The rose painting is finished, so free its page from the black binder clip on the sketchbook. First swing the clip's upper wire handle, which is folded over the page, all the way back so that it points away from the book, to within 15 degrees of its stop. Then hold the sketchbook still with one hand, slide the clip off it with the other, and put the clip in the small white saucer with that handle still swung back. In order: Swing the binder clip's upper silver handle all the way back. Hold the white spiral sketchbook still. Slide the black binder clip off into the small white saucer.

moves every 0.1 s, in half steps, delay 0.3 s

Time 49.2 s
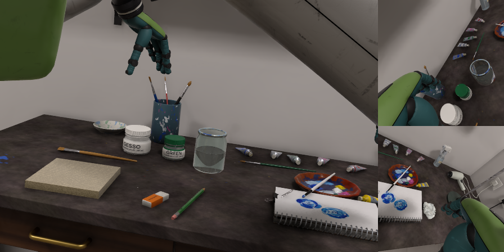C514 R582534417500600500567500575096t515488623i521606624m504606625r487607622l472604602e554515319 L480533513500600500433500426096t515512623i521394624m504394625r487393622l472396602e393526473

hold
Lm500502500
Li498500500m500519499r500511501l500502501
Li496500500m500544485r500542494l502524507
Li495500500m502556462r502564467l506554496
Lm502543456r503553448l507562468
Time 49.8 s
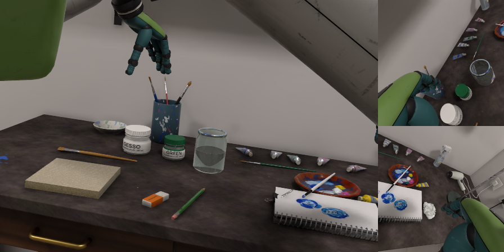C514 R582534417500600500567500575096t515488623i521606624m504606625r487607622l472604602e554515319 L480533513500600500433500426096t515512623i521394624m504395625r487393622l472396602e393526473

Li498500500m502519468r502524454l504539454
Lm501505486r501504475l502513462
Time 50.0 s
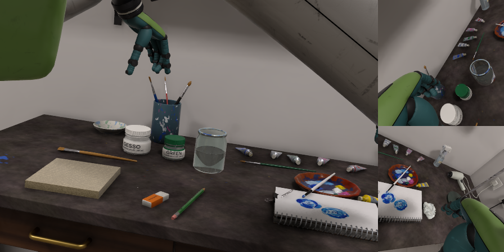C514 R582534417500600500567500575096t515488623i521606624m504606625r487607622l472604602e554515319 L480533513500600500433500426087t515512623i518395624m504426618r487421621l473409608e393526473

Lm500501494l500499484
Li499501500m500500495r500500496l501500495
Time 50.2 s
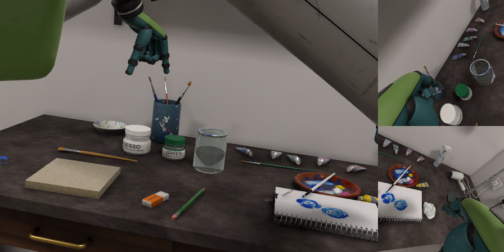C514 R582534417500600500567500575096t515488623i521606624m504606625r487607622l472604602e554515319 L480533513500600500433500426072t515512623i516396624m506455586r490460582l478458588e393526473

R504504502500496500500t500506501i500494501m500494500r500494500l500496502 L510504493499498498500t500494501i499506501l501500497
R509510506500490500500t500511501i500489501m500488500r500488500l500491504 L527512482499494498500t500489501i500511501
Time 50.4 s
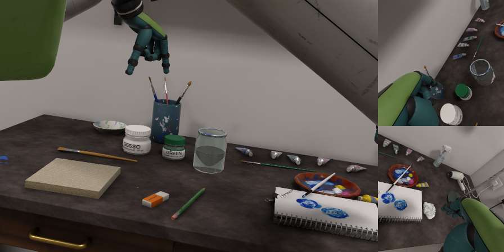C514 R582534417500600500567500575096t515488623i521606624m504606625r487607622l472604602e554515319 L480533513500600500433500426071t515512623i516395624m506457579r490460569l478461563e393526473

R517518510500480500500t500511501i500488501m500488500r500488500 L548522470498490497500t500488501i500514499l500500499
R523526513500472500500t500512500i500488500m500488500r500488500 L567530460497488495500t500489499i500513493
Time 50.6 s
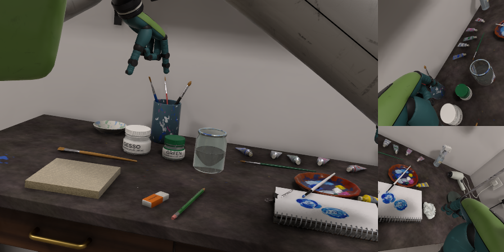C514 R582535417500600500566500575096t515488623i521606624m504606625r487607622l472604602e554515319 L480533513500600500433500425071t515512623i515396624m506457575r490460567l479461561e393526473

R526530514500468500500t500512500i500489500m500488500r500488500l501495503 L576536451497486492500t500490494i500513486
R526532517500468500500t500512500i500489500m500488500r500488500l501491503 L577536450497486492500t500488486i501512484
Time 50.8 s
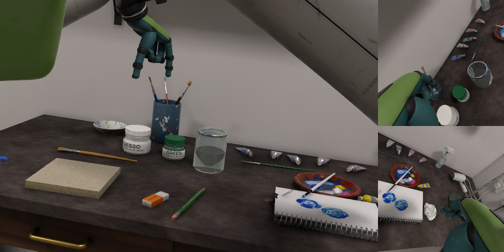C514 R583536418500600500562500578087t515496624i521597626m504598625r488598622l472598605e554515319 L484535511501600499436500424059t515504624i515404625m506456574r490460566l479461560e395527472

R524530518502468499500t500512500i500490500m500488500r500489500l501487503 L577536450496486493500t500489484i501511489
R526530517502468499500t500511500i500495500m500498500r500495500 L579536452497484495500t501490488i502510496
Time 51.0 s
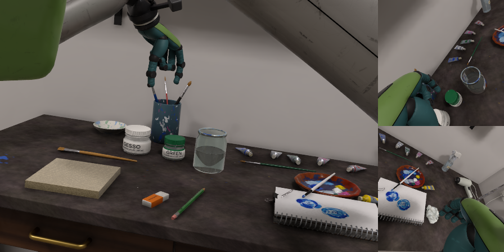C514 R586539420500600500552500585074t515502624i521590626m504591625r488591622l472596606e555515319 L493539506504600497439500420048t515498624i515414621m506456574r490460566l479461560e401530470

R524532515500468500500t500501500i500499500m500498500l500498500 L577538450498484494500t501489494i501506499
R522534514500468500500t500499500i500499500m500499500r500498500l500497500 L577538450497486492500t501489498i500505500e554508466
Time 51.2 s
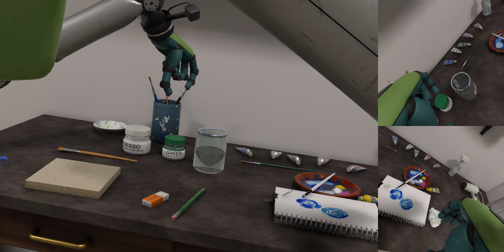C514 R589543422500600500542500591059t515510624i521583626m504584625r488584622l473590609e555515321 L501543500506600496444501417035t516489616i516422610m506456574r490460566l478461560e408533466

R521536513502468499500t501512498i500491499m500494499 L576538449497486492500t500498499i500504499e547494488
R521536513502468499500t500501500i500498500m500498500l500498500 L577538450497484492500t500494497i502510496m500500497r500500498l500500498e546482500
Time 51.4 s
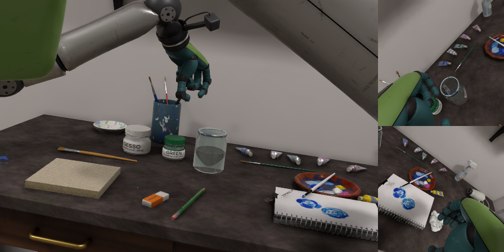C514 R592546423500600500530500595049t515516624i521580626m504581625r488580622l473583609e555515323 L510546495509600496449501414027t516484608i517428608m506456574r490460566l478461560e415535462

R519538511500468500500t500509499i500495500m500497500l500499500 L577540453496484493500t500501500i500501500m501500500r500500501l501500500e552488484
R514538510500468500500t499494500i500503500m500501500 L574542453496486493500t501499500m500500501r500500501e558498464
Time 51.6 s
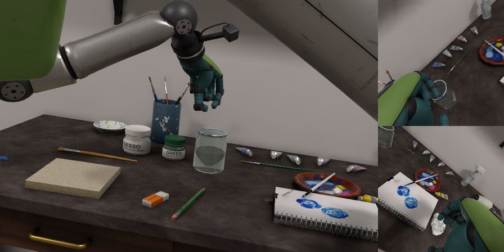C514 R594550425500600500518500598050t515514624i521579626m504580625r488579622l473582609e556515326 L519551490512599495454501411018t517477607i517430608m506456574r490460566l478461560e421536458

R512540507500468500500t500496500i500502500 L573546451497486492500t501499500i500500501m500500501r500500501
R512540507500468500500m500501500 L572548454497486492500t501491498i502509497m500500497r500500497l500500498e558494456
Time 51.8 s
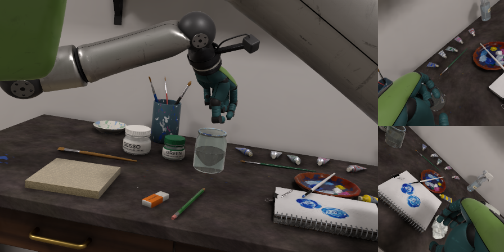C514 R596554426500600500506500600041t515521624i521575625m504577625r488578622l473581609e556515329 L528555484515599495459501409015t516476605i518435606m506456573r490460565l478461559e427534458

R509540506500472500500 L567548457498488494500t500499500i500501500m499500500r500500499l499500500e553482474
R508534504499482498500 L558544464499492496500i499496501m500500501r500500501l500500501e546472493
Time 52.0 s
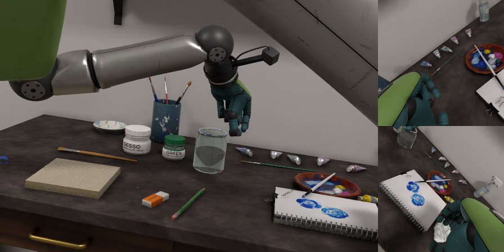C514 R598559427499600500493500600041t515520624i521575625m504577625r488578622l473581609e556515333 L536560479517598494464500407016t517476606i517433607m506456574r490460566l479461560e433533454

R505528504499492498500 L545538470r500500502l500500501e539470500
R505520504 L536528478499498498500e532474500
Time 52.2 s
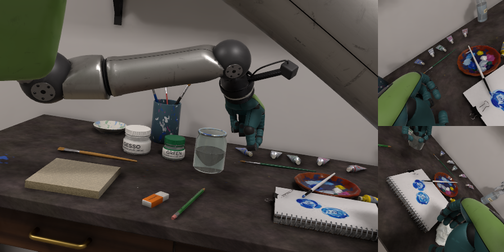C514 R599563428499600500481500598046t515517624i521577625m504578625r488578622l473581609e556515338 L544565474520598494469500405009t518471605i519438606m506456572r490460565l479461559e440533449

R503512501 L522516485e522482500
hold
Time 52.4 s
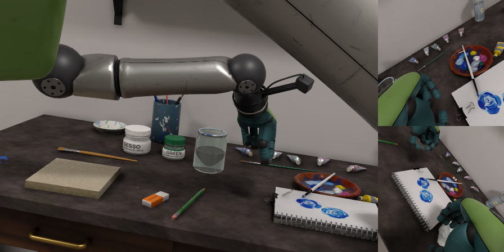C514 R599567429500600500476500597046t515516624i521577625m504578625r488578622l473581609e555515342 L550570470521598494472500404013t517473606i518434607m506457574r490460566l478461560e445530448

R500502500 L500500500
hold
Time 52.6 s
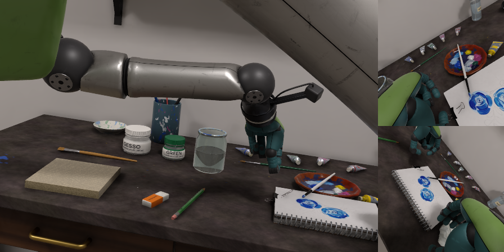C514 R600569429500600500476500597046t515516624i521577625m504578625r488578622l473581609e555515343 L554573468522597494472500404015t517474606i517432607m506456574r490460566l478461560e449527448

hold
L506504498t500494500i500506500
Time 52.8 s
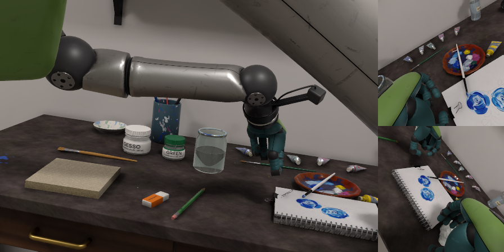C514 R600569429500600500476500597046t515516624i521577625m504578625r488578622l473581609e555515343 L554573468522597494472500404015t517474606i517432607m506456574r490460566l478461560e450526448

L518510495499500498500t500489500i501511500e516484502
L529514490499500496500t500497499i500502499e526474502
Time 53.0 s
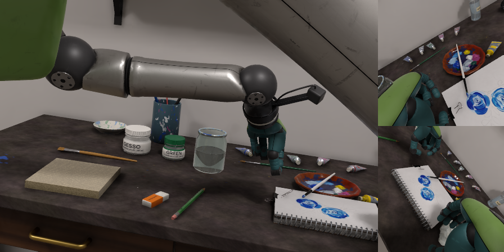C514 R600569429500600500476500597046t515516624i521577625m504578625r488578622l473581609e555515343 L554573468522597494472500404015t517474606i517432607m506456574r490460566l478461560e450526448

L534516489499498496500t501492496i501507496m500500497r500500498l501499498e531472496
L534520489498498494500t500501500i500503500m500500501r500499500l501500500e534472487
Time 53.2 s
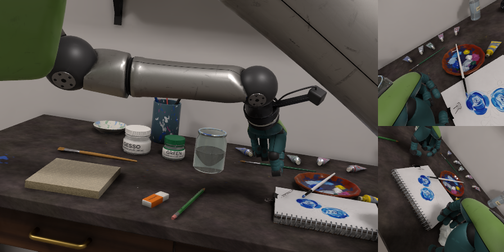C514 R600569429500600500476500597046t515516624i521577625m504578625r488578622l473581609e555515343 L555574467522597494472500404011t517472606i517435608m506456574r490460566l478461560e450525448

L534524489t500498501i500503501m500500501r500500501e534474482
R498500501 L522528493498498497500i500502502r500500501e528478484
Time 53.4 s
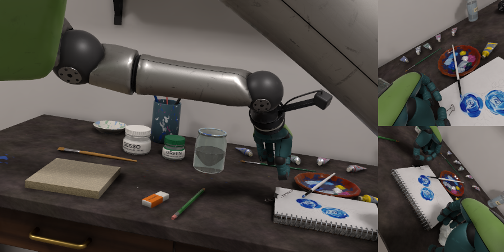C514 R600569429500600500476500597046t515516624i521577625m504578625r488578622l473581609e555515343 L559576466524597494473500404005t517468606i518438607m506456574r490460566l478461560e453523448

R494504502 L512528497t500498501e521482488
R489508502 L504524499i500501500e512490492
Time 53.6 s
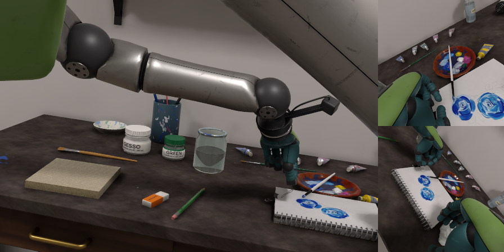C514 R600569429500600500476500597046t515516624i521577625m504578625r488578622l473581609e555515343 L563578465526596493473500404001t518465605i519442606m506457573r490460565l479461559e457519447

R485510503 L502518499t501493496i501508496m500500498r500500498l500500499e507494496
R484512501 L497508499t500499500i500501500m499500500r499500500l499500500e502496503
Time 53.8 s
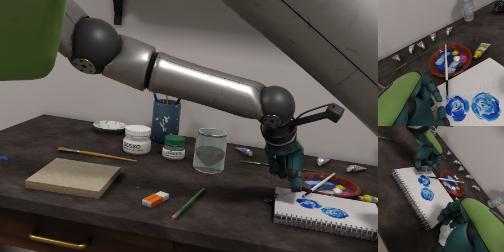C514 R600569429500600500476500597046t515516624i521577625m504578625r488578622l473581609e555515343 L565581465527596493474500403001t517465606i518442607m506457574r490460566l479461560e460517445

R482514502 L492500503501500502500t500497499i500503499m500500499r500500499l500500499e498496511
R483514504 L488494503502500506500t501493497i501506497m500500497r500500498l500499498e496494515
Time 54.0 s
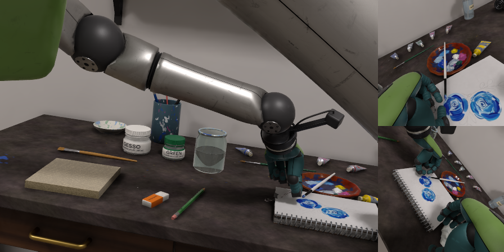C514 R598570429500600500476500597046t515516624i521577625m504578625r488578622l473581609e554516343 L565584465527596493474500403000t517464606i518443607m506457574r490460566l479461560e462516444

R485514503 L484490506503500508500t500501501i500498501m500500501r500500501l501500500e495492518
R485514503 L480490506502500511500i499496502r500500501e496488522
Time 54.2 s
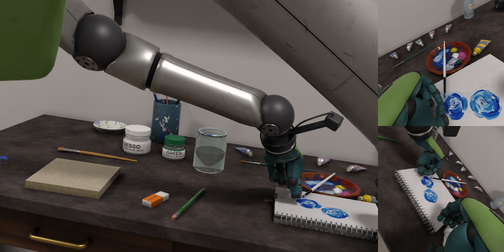C514 R596572429500600500476500597046t515516624i521577625m504578625r488578622l473581609e554517342 L565584465527596493474500403000t518461605i519446606m506457573r490460565l478461559e462515444

R487516502 L477490506503500515500m500500502e498486518
R488518501 L476492507504502517500m500500501l500500501
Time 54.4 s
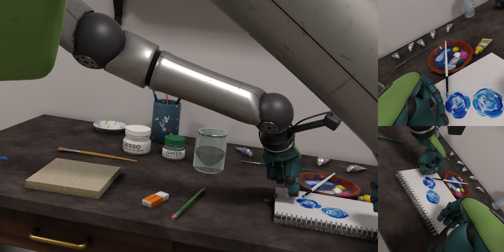C514 R595573430500600500476500597046t515516624i521577625m504578625r488578622l473581609e553518342 L563583465524597494474500403000t518459604i519448605m506457572r490460564l479461558e462515446

R491520501 L472496509505500518500
R496518501 L471504510505500518500
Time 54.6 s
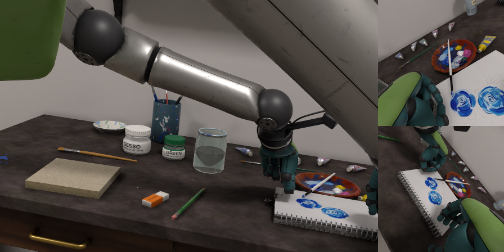C514 R593575430500600500476500597046t515516624i521577625m504578625r488578622l473581609e553519341 L561582466520598495474500403000t518462606i519444607m506457574r490460566l479461559e461513448

R500516500500502500500 L476508507504500517500
R500512500 L479512505504500514500
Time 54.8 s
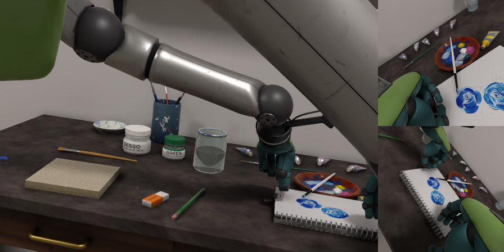C514 R592577430500600500476500597046t515516624i521577625m504578625r488578622l473581609e552520341 L557582467514599496474500404000t518462606i519443608m506457574r490460566l479461559e461512450

R500508500 L485514503502500511500
L489512502502500506500
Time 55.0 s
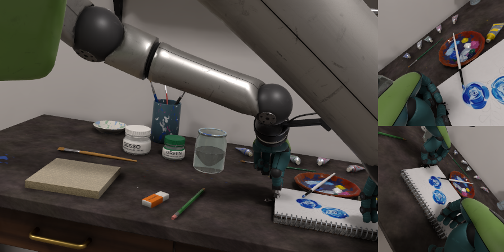C514 R592579430500600500476500597046t515516624i521577625m504578625r488578622l473581609e551521341 L554582468507600498474500403000t518463606i518443608m506457575r490460566l479461560e461512451

hold
R500500500
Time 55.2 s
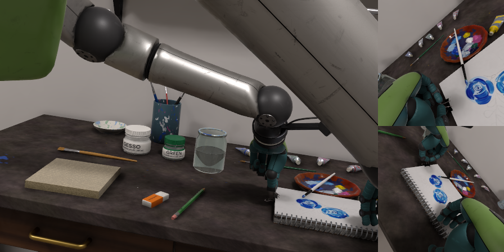C514 R591580430500600500477500597046t515516624i521577625m504578625r488578622l473581609e551521341 L552584468502600500474500403000t518463606i518443608m506457575r490460566l479461560e461512450

hold
Lt500501500
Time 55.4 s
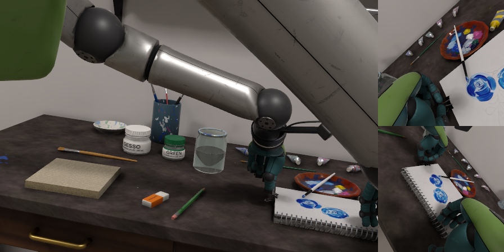C514 R591581430500600500477500597046t515516624i521577625m504578625r488578622l473581609e551521341 L551585468500600500474500403000t518463606i518443608m506457575r490460566l479461560e461512450

R500502500 Lt500507500i499494500
R500506500 Lt500511500i499489500
R500508500 L500498500
R502508499 Lt499506501
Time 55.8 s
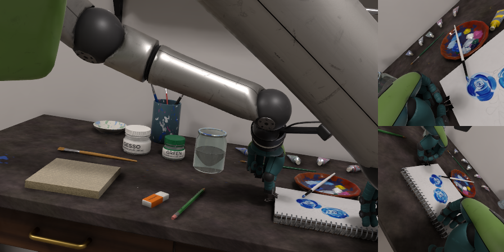C514 R591581430500600500477500597046t515516624i521577625m504578625r488578622l473581609e551521341 L551585469500600500474500403000t518463606i518443608m506457575r490460566l479461560e461513450

R501508497
R501510497500500500500 Lt500501500
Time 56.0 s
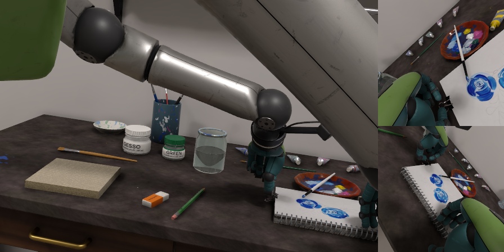C514 R591581430500600500477500597046t515516624i521577625m504578625r488578622l473581609e551522342 L551585469500600500474500403009t518470606i518436608m506457575r490460566l479461560e461513450

R501512494i500501500 L503504501
R501512494 L503506501
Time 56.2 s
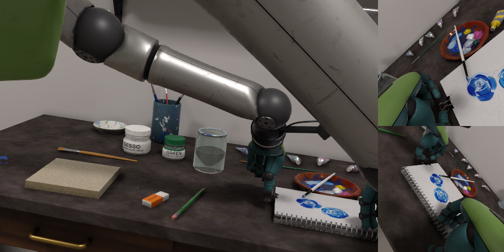C514 R592582430500600500477500597046t515516624i521577625m504578625r488578622l473581609e551522342 L551584469500600500474500403014t517473606i518432608m506457575r490460566l479461560e461512450

R501514494 L500506500
hold
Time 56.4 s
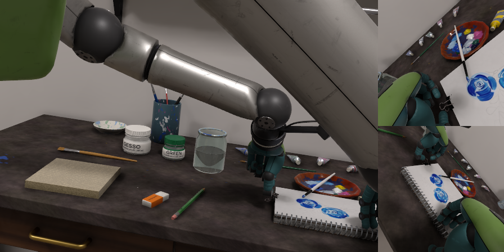C514 R592582430500600501477499597046t515516624i521577625m504577625r488578622l473581609e550522342 L551584469501600500474500403014t517474607i517432608m506457575r490460566l479461560e461512450

Rm499500501
hold
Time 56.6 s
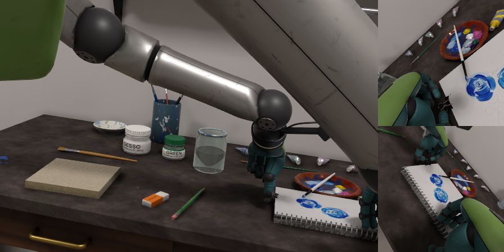C514 R592582430500600501477499597047t515516624i521577625m504578625r488578622l473581609e550522341 L551585468501600500474500403014t517474606i517432608m506457575r490460566l479461560e461512449

Li500501500
Ri500501500 L503502501t500495500i500505500
Ri500501501m499500502
L503502501i500505500
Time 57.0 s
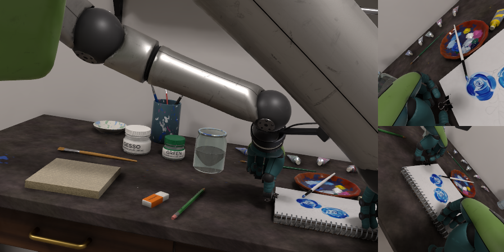C514 R592582430500600502477498597047t515516624i521577625m504578625r488578622l473581609e550522341 L551585469501600500474500403014t517474606i517432608m506457575r490460566l479461560e461513449

Ri500502501 Li501505500
Lt500499500i501505500
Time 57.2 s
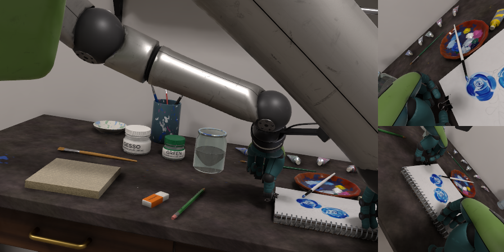C514 R592582430500600502477498597047t515516624i521577625m504578625r488578622l473581609e550522341 L551585469500600500474500403011t518472606i517435608m506457575r490460566l479461560e461513449

Lt500498500i501505500
Lt500497500i500505500
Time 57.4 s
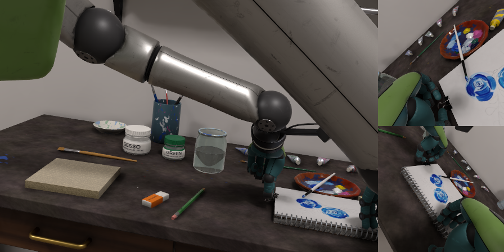C514 R592582430500600502477498597046t515516624i521577626m504578625r488578622l473581609e550522341 L551586469500600500474500403007t518469606i518437608m506457574r490460566l479461560e461513449

Lt500496500i500505500
Ri500503499 Li500505500
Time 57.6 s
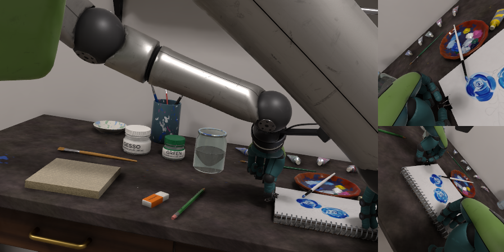C514 R592582430500600502476498597046t515516624i521577626m504578625r488578622l473581609e550522341 L551586469500600500474500403005t518469606i518441608m506457574r490460566l479461560e462513449

Lt500501500i500501499
Lt500499498i500503498m500500499r500500499l500500499
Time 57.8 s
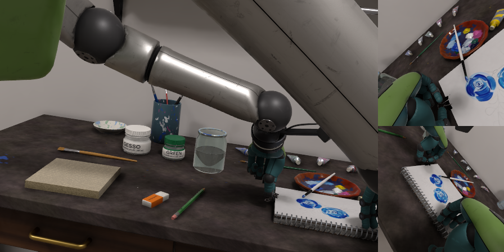C514 R592582430500600502476498597046t515516624i521577626m504578625r488578622l473581609e550522341 L551586469501600500474500403002t517467606i519443608m506457574r490460566l479461560e462513449

Ri500502500m499501501 Lt501497498i501504497m500500497r500500497l501500497
hold
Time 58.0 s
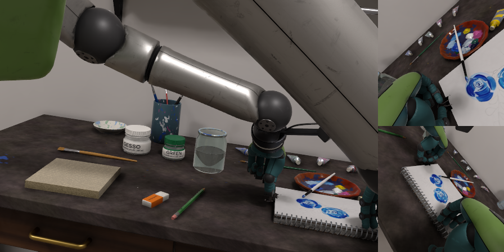C514 R592582430500600502476498597046t515516624i521578625m504578625r488578622l473581609e550522341 L551585469501600500474500403000t517466607i518444609m506457574r490460566l479461560e462513449

Li501505498m500500497r500500497
Li501504498m500500497r500500497l500500498
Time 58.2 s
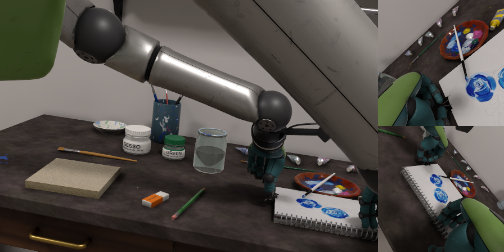C514 R592582430500600502476498597047t515516624i521579625m504577625r488578622l473581609e550522341 L551586469501600500474500403001t517466606i519444608m506457574r490460565l478461559e462513449

Ri500500501 L500500500t500498499m500500497l500500498
L496500501m500500497r500499498l500499498
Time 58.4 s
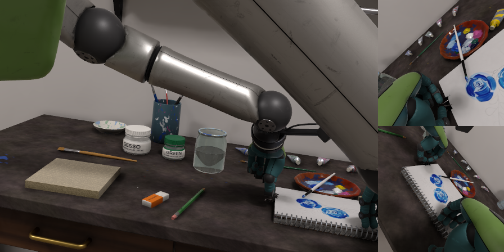C514 R592582430500600502476498597047t515516624i521579625m504578625r488578622l473581609e550522341 L551586469500600500474500403000t518466606i519444608m506457572r490460563l479461557e462513448

L492500503i500503499m500499498
L489502505
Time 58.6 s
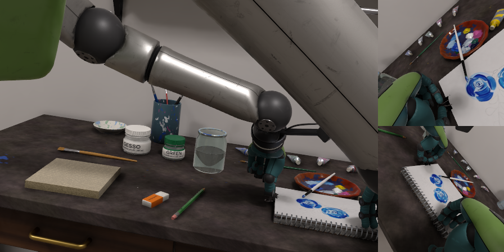C514 R592582430500600502477498597047t515516624i521579625m504578625r488578622l473581609e550522341 L551586469500600500474500403000t518466606i519445608m506457570r490460562l479461556e462513449

Ri501500500 L487502506
L484500506
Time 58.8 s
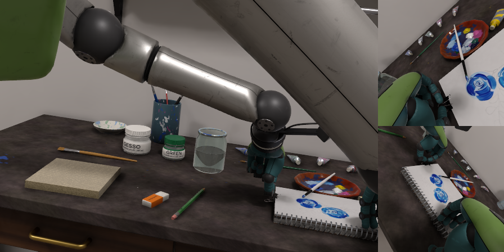C514 R592582430500600502477498597047t515516624i520578626m504578625r488578622l473581609e550522341 L550585469501600500474500403000t518466606i519445608m506457568r490460561l479460555e461513449

R499512496 L481498508t499497498r500499500
R501508497 L477494508r500499499
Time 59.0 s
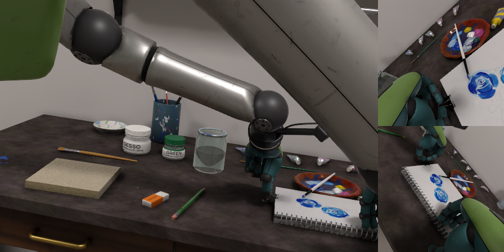C514 R592582430500600502477498597047t515516624i520578626m504578625r488578622l473581609e550522341 L549586469501600500474500404001t518466607i519445608m506456567r490459560l479460554e460513450

R499502498i501500500 L472486509t500497499i501504498r500499500
R500496500 L461474510501504502500e462494547
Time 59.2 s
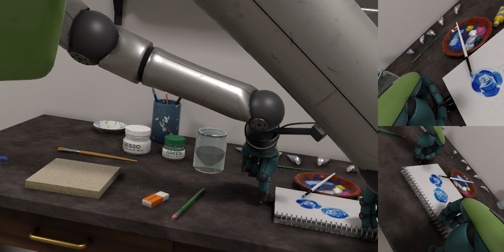C514 R592582430500600502477498597047t515516624i521578626m504578625r488578622l473581609e550522341 L547586470500600500474500403000t518466606i519445608m506456567r490459560l479460554e458514452

R498488501 L447460511503506505500
R498476501 L435446515504510507500
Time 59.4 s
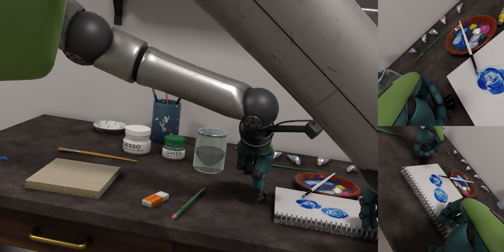C514 R592582430500600501477499597047t515516624i521578626m504578625r488578622l473581609e550522341 L545585470501600500474500403000t517465606i519445608m506456567r490459560l479460554e455515455

R502468499m501499499 L428438515506514508500
R502462496i499500500 L423434518505516511500
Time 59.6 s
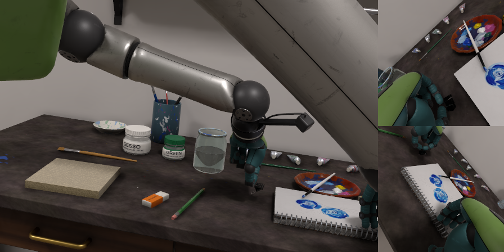C514 R592581430500600500477500597047t515516624i522578626m503578626r488578622l473581609e550522341 L540581471500600501472501404000t517466607i519446608m506456567r490458560l479460554e451514460

R502460492 L422438524505516511500t500496498r500500499e433466562
R505462482 L419444533507516510500t500495498i500504498m500500499l500499499e426462559
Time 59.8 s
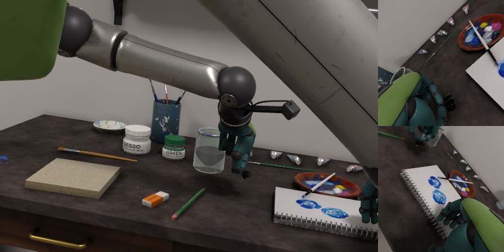C514 R592578430500600500477500597047t515516624i522578626m503579626r488578622l473581609e551521341 L532575473497600503468502405000t518466607i519446608m506456567r490458560l479460554e445513467

R508466473 L418452543507516510500m500500498r499500498e424464551
R509474467 L421464551505516511500t501495498r499499498l500499498e422466545
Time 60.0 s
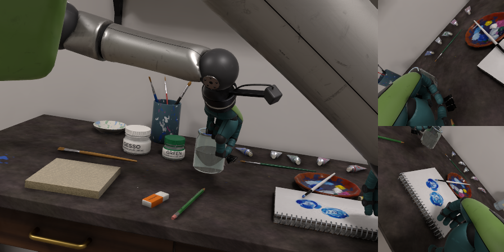C514 R592574430500600500477500597047t515516624i521578626m504578625r488578622l473581609e552520340 L524568475494600506462503407000t517466607i519446608m506456567r490458560l479460554e437511474

R511476466 L423472561507516510500i501504498m500500498e418466539
R511478463 L425480567506514508500e416468533
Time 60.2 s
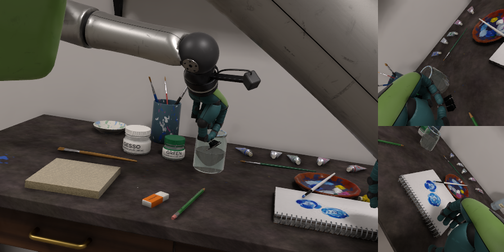C514 R592570427500600500477500597047t515516624i521578626m504577625r488578622l473581609e553519337 L514562479491599509457505410000t517465607i519446608m506456567r490458560l479459554e429507480

R511480463 L427486571506514508500e417468527
R510486469 L431494573507516510500e421470519
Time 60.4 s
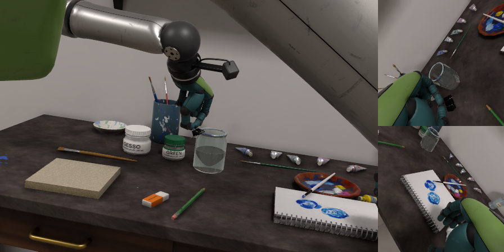C514 R594567423500600500477500597047t515516624i521578626m504577625r488578622l473581609e554518334 L506558485488599512451505413000t517465607i519447608m506456566r490458558l478459553e420503485

R508488476 L433498576507516510500e422472514
R504492488 L436500577506516508500e425472507
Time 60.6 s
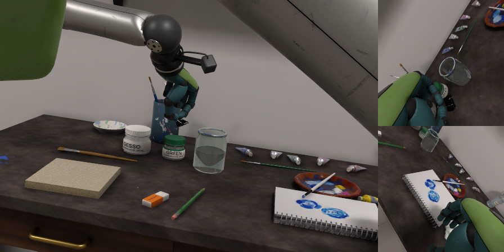C514 R595564419500600500477500597047t515516624i521578626m504577625r488578622l473581609e555517330 L497556493486598515446505416000t518465607i519447608m506456565r490458558l478459552e410499489

L434500578506514508500e426472504
L433500579506514508500e431474501
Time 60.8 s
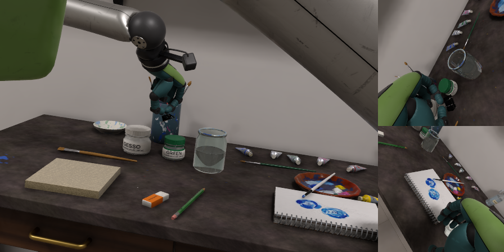C514 R596563416500600500477500597047t515516624i521578626m504577625r488578622l473581609e555516327 L489556501483597519441505420000t518465607i519447608m506456565r490458558l478459552e401496491

L434500578507516507500e433476497
L434502578507516507500e438476494
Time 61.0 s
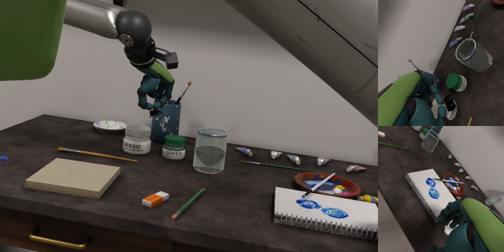C514 R596562415500600500477500597047t515516624i521578626m504577625r488578622l473581609e555516326 L482556510481596522436505423000t518465607i519447608m506456565r490458558l478459552e393493492

L434502581508516509500e444478492
L438504580508516509500e454480492
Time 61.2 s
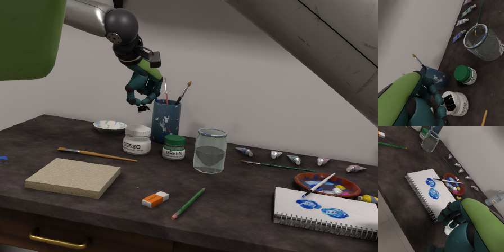C514 R597562415500600500477500597047t515516624i521578626m504577625r488578622l473581609e555515326 L474556518480595525432505427000t518465607i519447608m506456565r490458558l478459552e385490492

L441510581506514508500
L446516585506514508500
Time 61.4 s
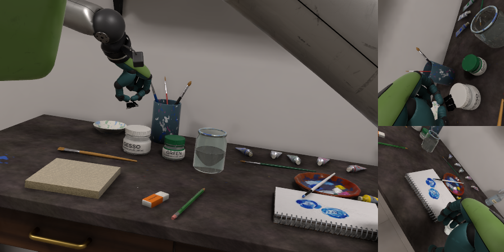C514 R596562415500600500477500597047t515516624i521578626m504577625r488578622l473581609e555515326 L467556527478593529427504432000t518465607i519447608m506456565r490458558l478459552e378487491

L453524587507516507500
L462534586507516507500
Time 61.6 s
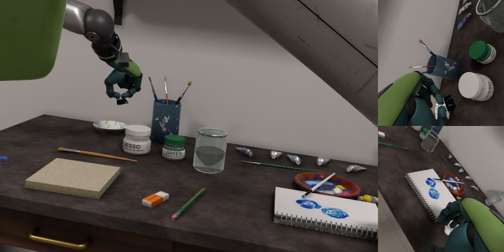C514 R596562415500600500477500597047t515516624i521578626m504577625r488578622l473581609e555515326 L460556536477592533423503436000t518465607i519447608m506456565r490458558l478459552e373485490

L473544586507514507500
L489556584506512506500
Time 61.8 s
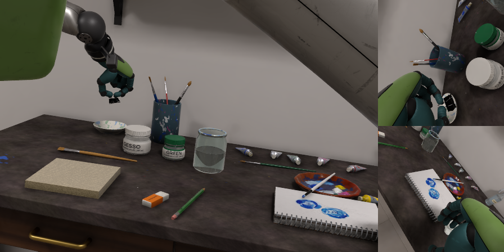C514 R596562415500600500477500597047t515516624i521578626m504577625r488578622l473581609e555515326 L454558546476590536419502441000t518465607i519447608m506456565r490458558l478459552e370484489

L500560579503508505500
L506554566e569522509
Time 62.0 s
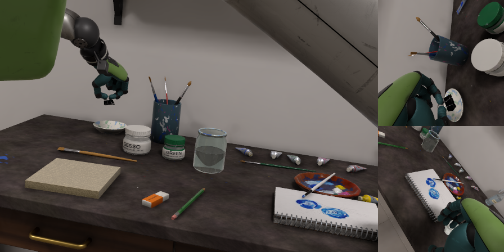C514 R596562415500600500477500597047t515516624i521578626m504577625r488578622l473581609e555515326 L450563555475588540416501446000t518465607i519447608m506456565r490458558l478459552e370485489

L506546556e567520506
L506534542e554518502
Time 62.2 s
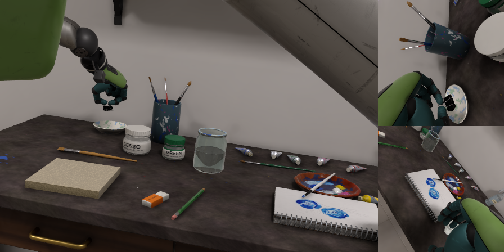C514 R597562415500600500477500597047t515516624i521578626m504577625r488578622l473581609e555515326 L449569565475587542414500449000t518465607i519447608m506456565r490458558l478459552e375487490

L505522525
L504510514
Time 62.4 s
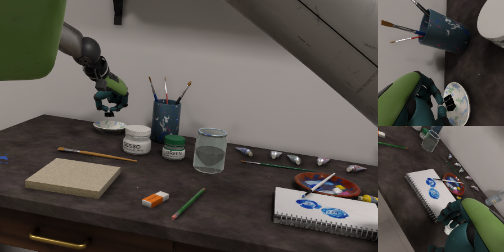C514 R597562415500600500477500597047t515516624i521578626m504577625r488578622l473581609e555515326 L449575572475587543413499450000t518465607i519447608m506456565r490458558l478459552e383490491

hold
hold
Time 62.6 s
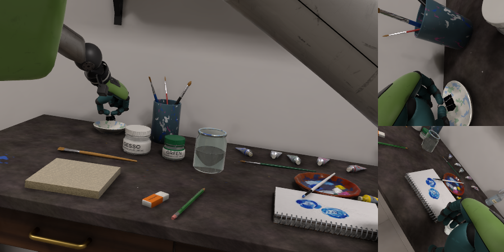C514 R596562415500600500477500597047t515516624i521578626m504577625r488578622l473581609e555515326 L450578576475587543413500450000t518465607i519447608m506456565r490458558l478459552e389492492

L498514501502502499500
L495526503
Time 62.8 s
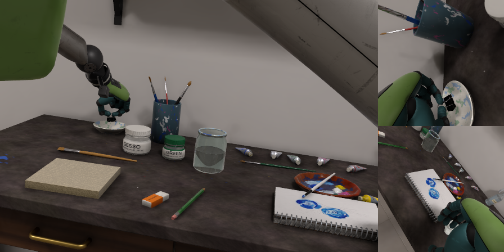C514 R597562415500600500477500597047t515516624i521578626m504577625r488578622l473581609e555515326 L450579577475587543414500450000t518465607i519447608m506456565r490458558l478459552e391492492

L495528503500500500500
L497522502
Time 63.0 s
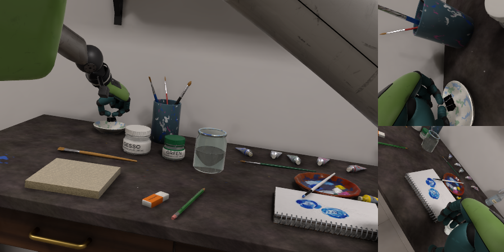C514 R597562415500600500477500597047t515516624i521578626m504577625r488578622l473581609e555515326 L450579577475587543413500450000t518465607i519447608m506456565r490458558l478459552e391493492

L500516500
L502512499
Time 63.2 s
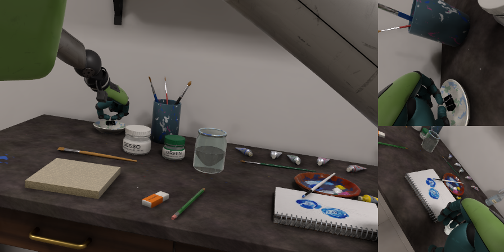C514 R596562415500600500477500597047t515516624i521578626m504577625r488578622l473581609e555515326 L449582578476587544413500451000t518465607i519447608m506456565r490458558l478459552e392494491

L500506500
hold
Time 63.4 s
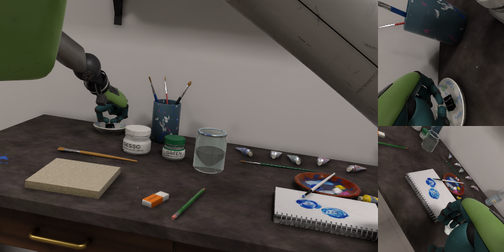C514 R597562415500600500477500597047t515516624i521578626m504577625r488578622l473581609e555515326 L449584578475587544413500450000t518465607i519447608m506456565r490458558l478459552e394496491

L498504501
hold
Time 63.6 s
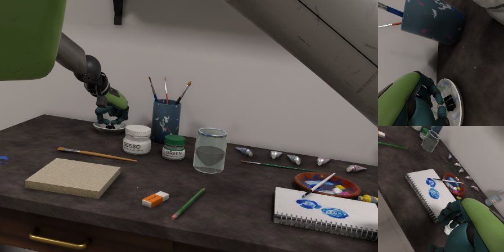C514 R597562415500600500477500597047t515516624i521578626m504577625r488578622l473581609e555515326 L449585578476587544413500450000t518465607i519447608m506456565r490458558l478459552e395497491

hold
L500500500
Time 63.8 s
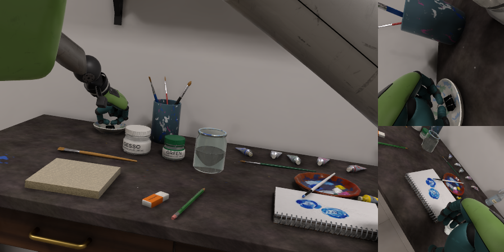C514 R596562415500600500477500597047t515516624i521578626m504577625r488578622l473581609e555515326 L449585578476587544413501450000t517465606i519447608m506456565r490458558l478459552e395497491

hold
hold
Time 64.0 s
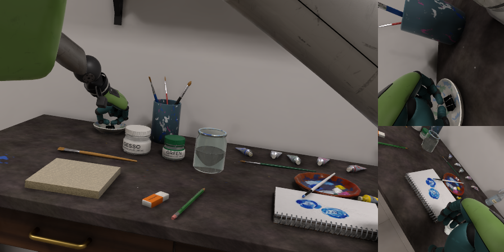C514 R597562415500600500477500597047t515516624i521578626m504577625r488578622l473581609e555515326 L449585578476587544413500450000t517465606i519447608m506456565r490458558l478459552e395497491

hold
Lr500500499
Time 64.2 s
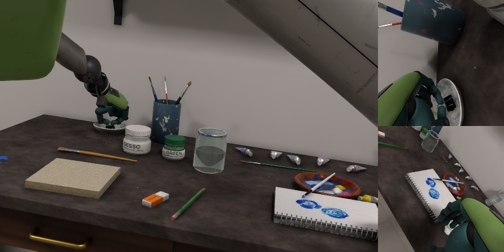C514 R597562415500600500477500597047t515516624i521578626m504577625r488578622l473581609e555515326 L449585578475587544413500450000t517465607i519447608m506456565r490458558l478459552e395497491

Lt500498499i500500499m500500501r500500501l501501501
Lt500504500i499492500m500501505r500501504l501502503
Lt500510500i498485500m500499507l501502506
Lt500511500i498484500m500500506r500502507
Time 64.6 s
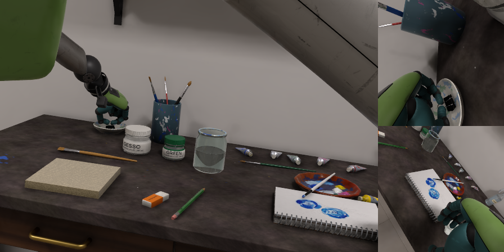C514 R597562415500600500477500597047t515516624i521578626m504577625r488578622l473581609e555515326 L449585578475587544413500450000t517465607i519447608m506456565r490458558l478459552e395497491

Li498490500m500500505
Li499496500l500500502
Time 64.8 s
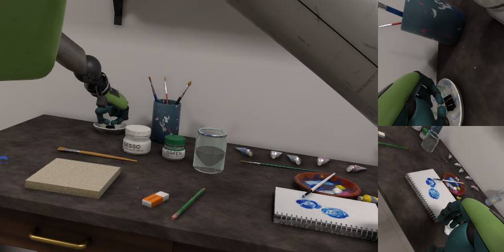C514 R597562415500600500477500597047t515516624i521578626m504577625r488578622l473581609e555515326 L449585578475587544413500450000t517465606i519445608m506456566r490458559l479460553e395497491

hold
Ll500500501
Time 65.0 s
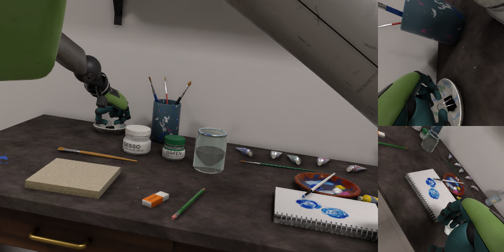C514 R597562415500600500477500597047t515516624i521578626m504577625r488578622l473581609e555515326 L449585578475587544413500450013t517473606i518434608m506456571r490459562l479461557e395497491

L501488497
L502474492
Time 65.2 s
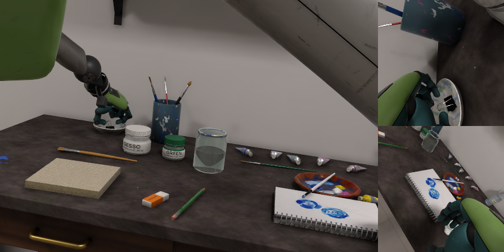C514 R597562415500600500477500597047t515516624i521578626m504577625r488578622l473581609e555515326 L449585578475587544413500450017t517476606i517430608m506456574r490460566l479461559e395497491

L498456487
L492440481
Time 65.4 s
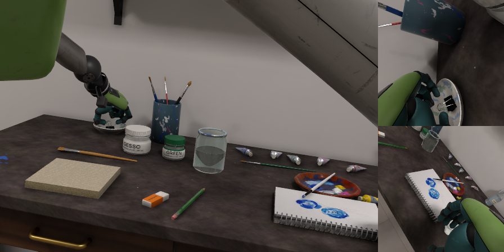C514 R597562415500600500477500597047t515516624i521578626m504577625r488578622l473581609e555515326 L449585578475587543413500450018t517476606i517430608m506456574r490460566l479461559e395497491

L468430478
L447426478
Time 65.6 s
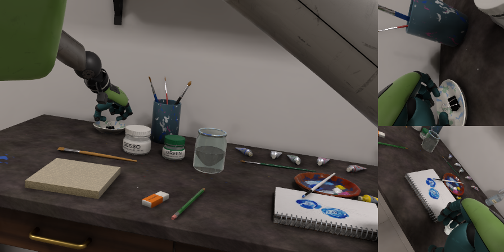C514 R597562415500600500477500597047t515516624i521578626m504577625r488578622l473581609e555515326 L450581576475587544413500450018t517476606i517430608m506456574r490460566l479461559e392495491

L442436481
L451450485
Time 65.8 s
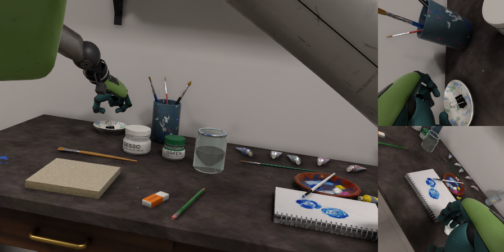C514 R597562415500600500477500597047t515516624i521578626m504577625r488578622l473581609e555515326 L448574574475586544413501450018t517476606i517430608m506456574r490460566l479461559e386491491

L470470491
hold
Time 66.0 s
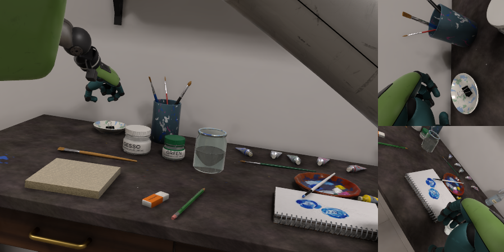C514 R596562415500600500477500597047t515516624i521578626m504577625r488578622l473581609e555515326 L441566572475586544413501450018t517476606i517430608m506456574r490460566l479461559e376486491

hold
hold
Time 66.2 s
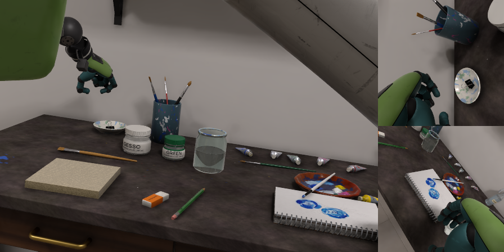C514 R597562415500600500477500597047t515516624i521578626m504577625r488578622l473581609e555515326 L437561570476586544413501450018t517476606i517430608m506456574r490460566l479461559e369483489

hold
hold
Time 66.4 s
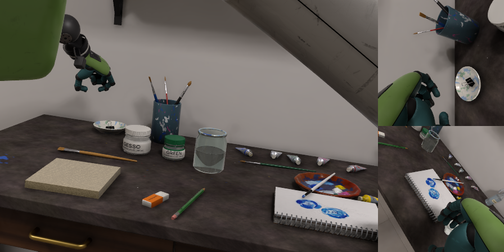C514 R597562415500600500477500597047t515516624i521578626m504577625r488578622l473581609e555515326 L436561570475587544413500450018t517476606i517430608m506456574r490460566l479461559e367482489

hold
hold
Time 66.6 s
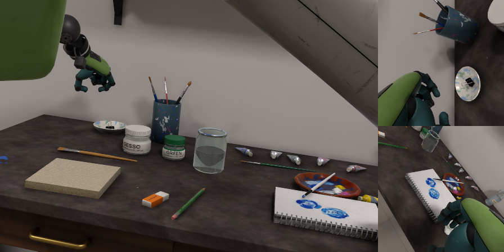C514 R596562415500600500477500597047t515516624i521578626m504577625r488578622l473581609e555515326 L436561570475587544413500450018t517476606i517430608m506456574r490460566l479461559e368482489

hold
hold
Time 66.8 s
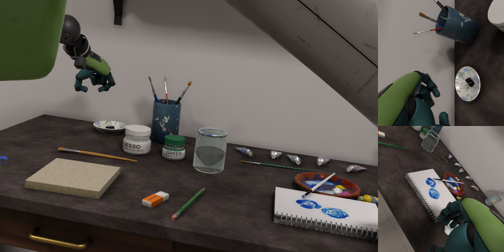C514 R596562415500600500477500597047t515516624i521578626m504577625r488578622l473581609e555515326 L436561570475587543413500450018t517476606i517430608m506456574r490460566l479461559e368482489

hold
hold
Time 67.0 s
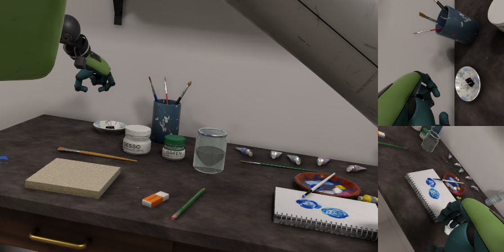C514 R596562415500600500477500597047t515516624i521578626m504577625r488578622l473581609e555515326 L436561570475587543413500450018t517476606i517430608m506456574r490460566l479461559e368482489

hold
hold
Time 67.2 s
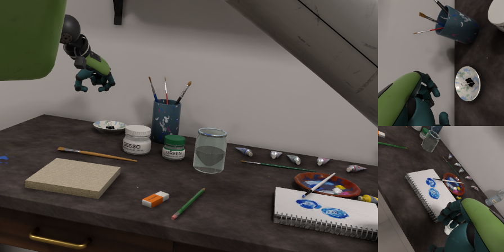C514 R597562415500600500477500597047t515516624i521578626m504577625r488578622l473581609e555515326 L436561570475587543413500450018t517476606i517430608m506456574r490460566l479461559e368482489

done
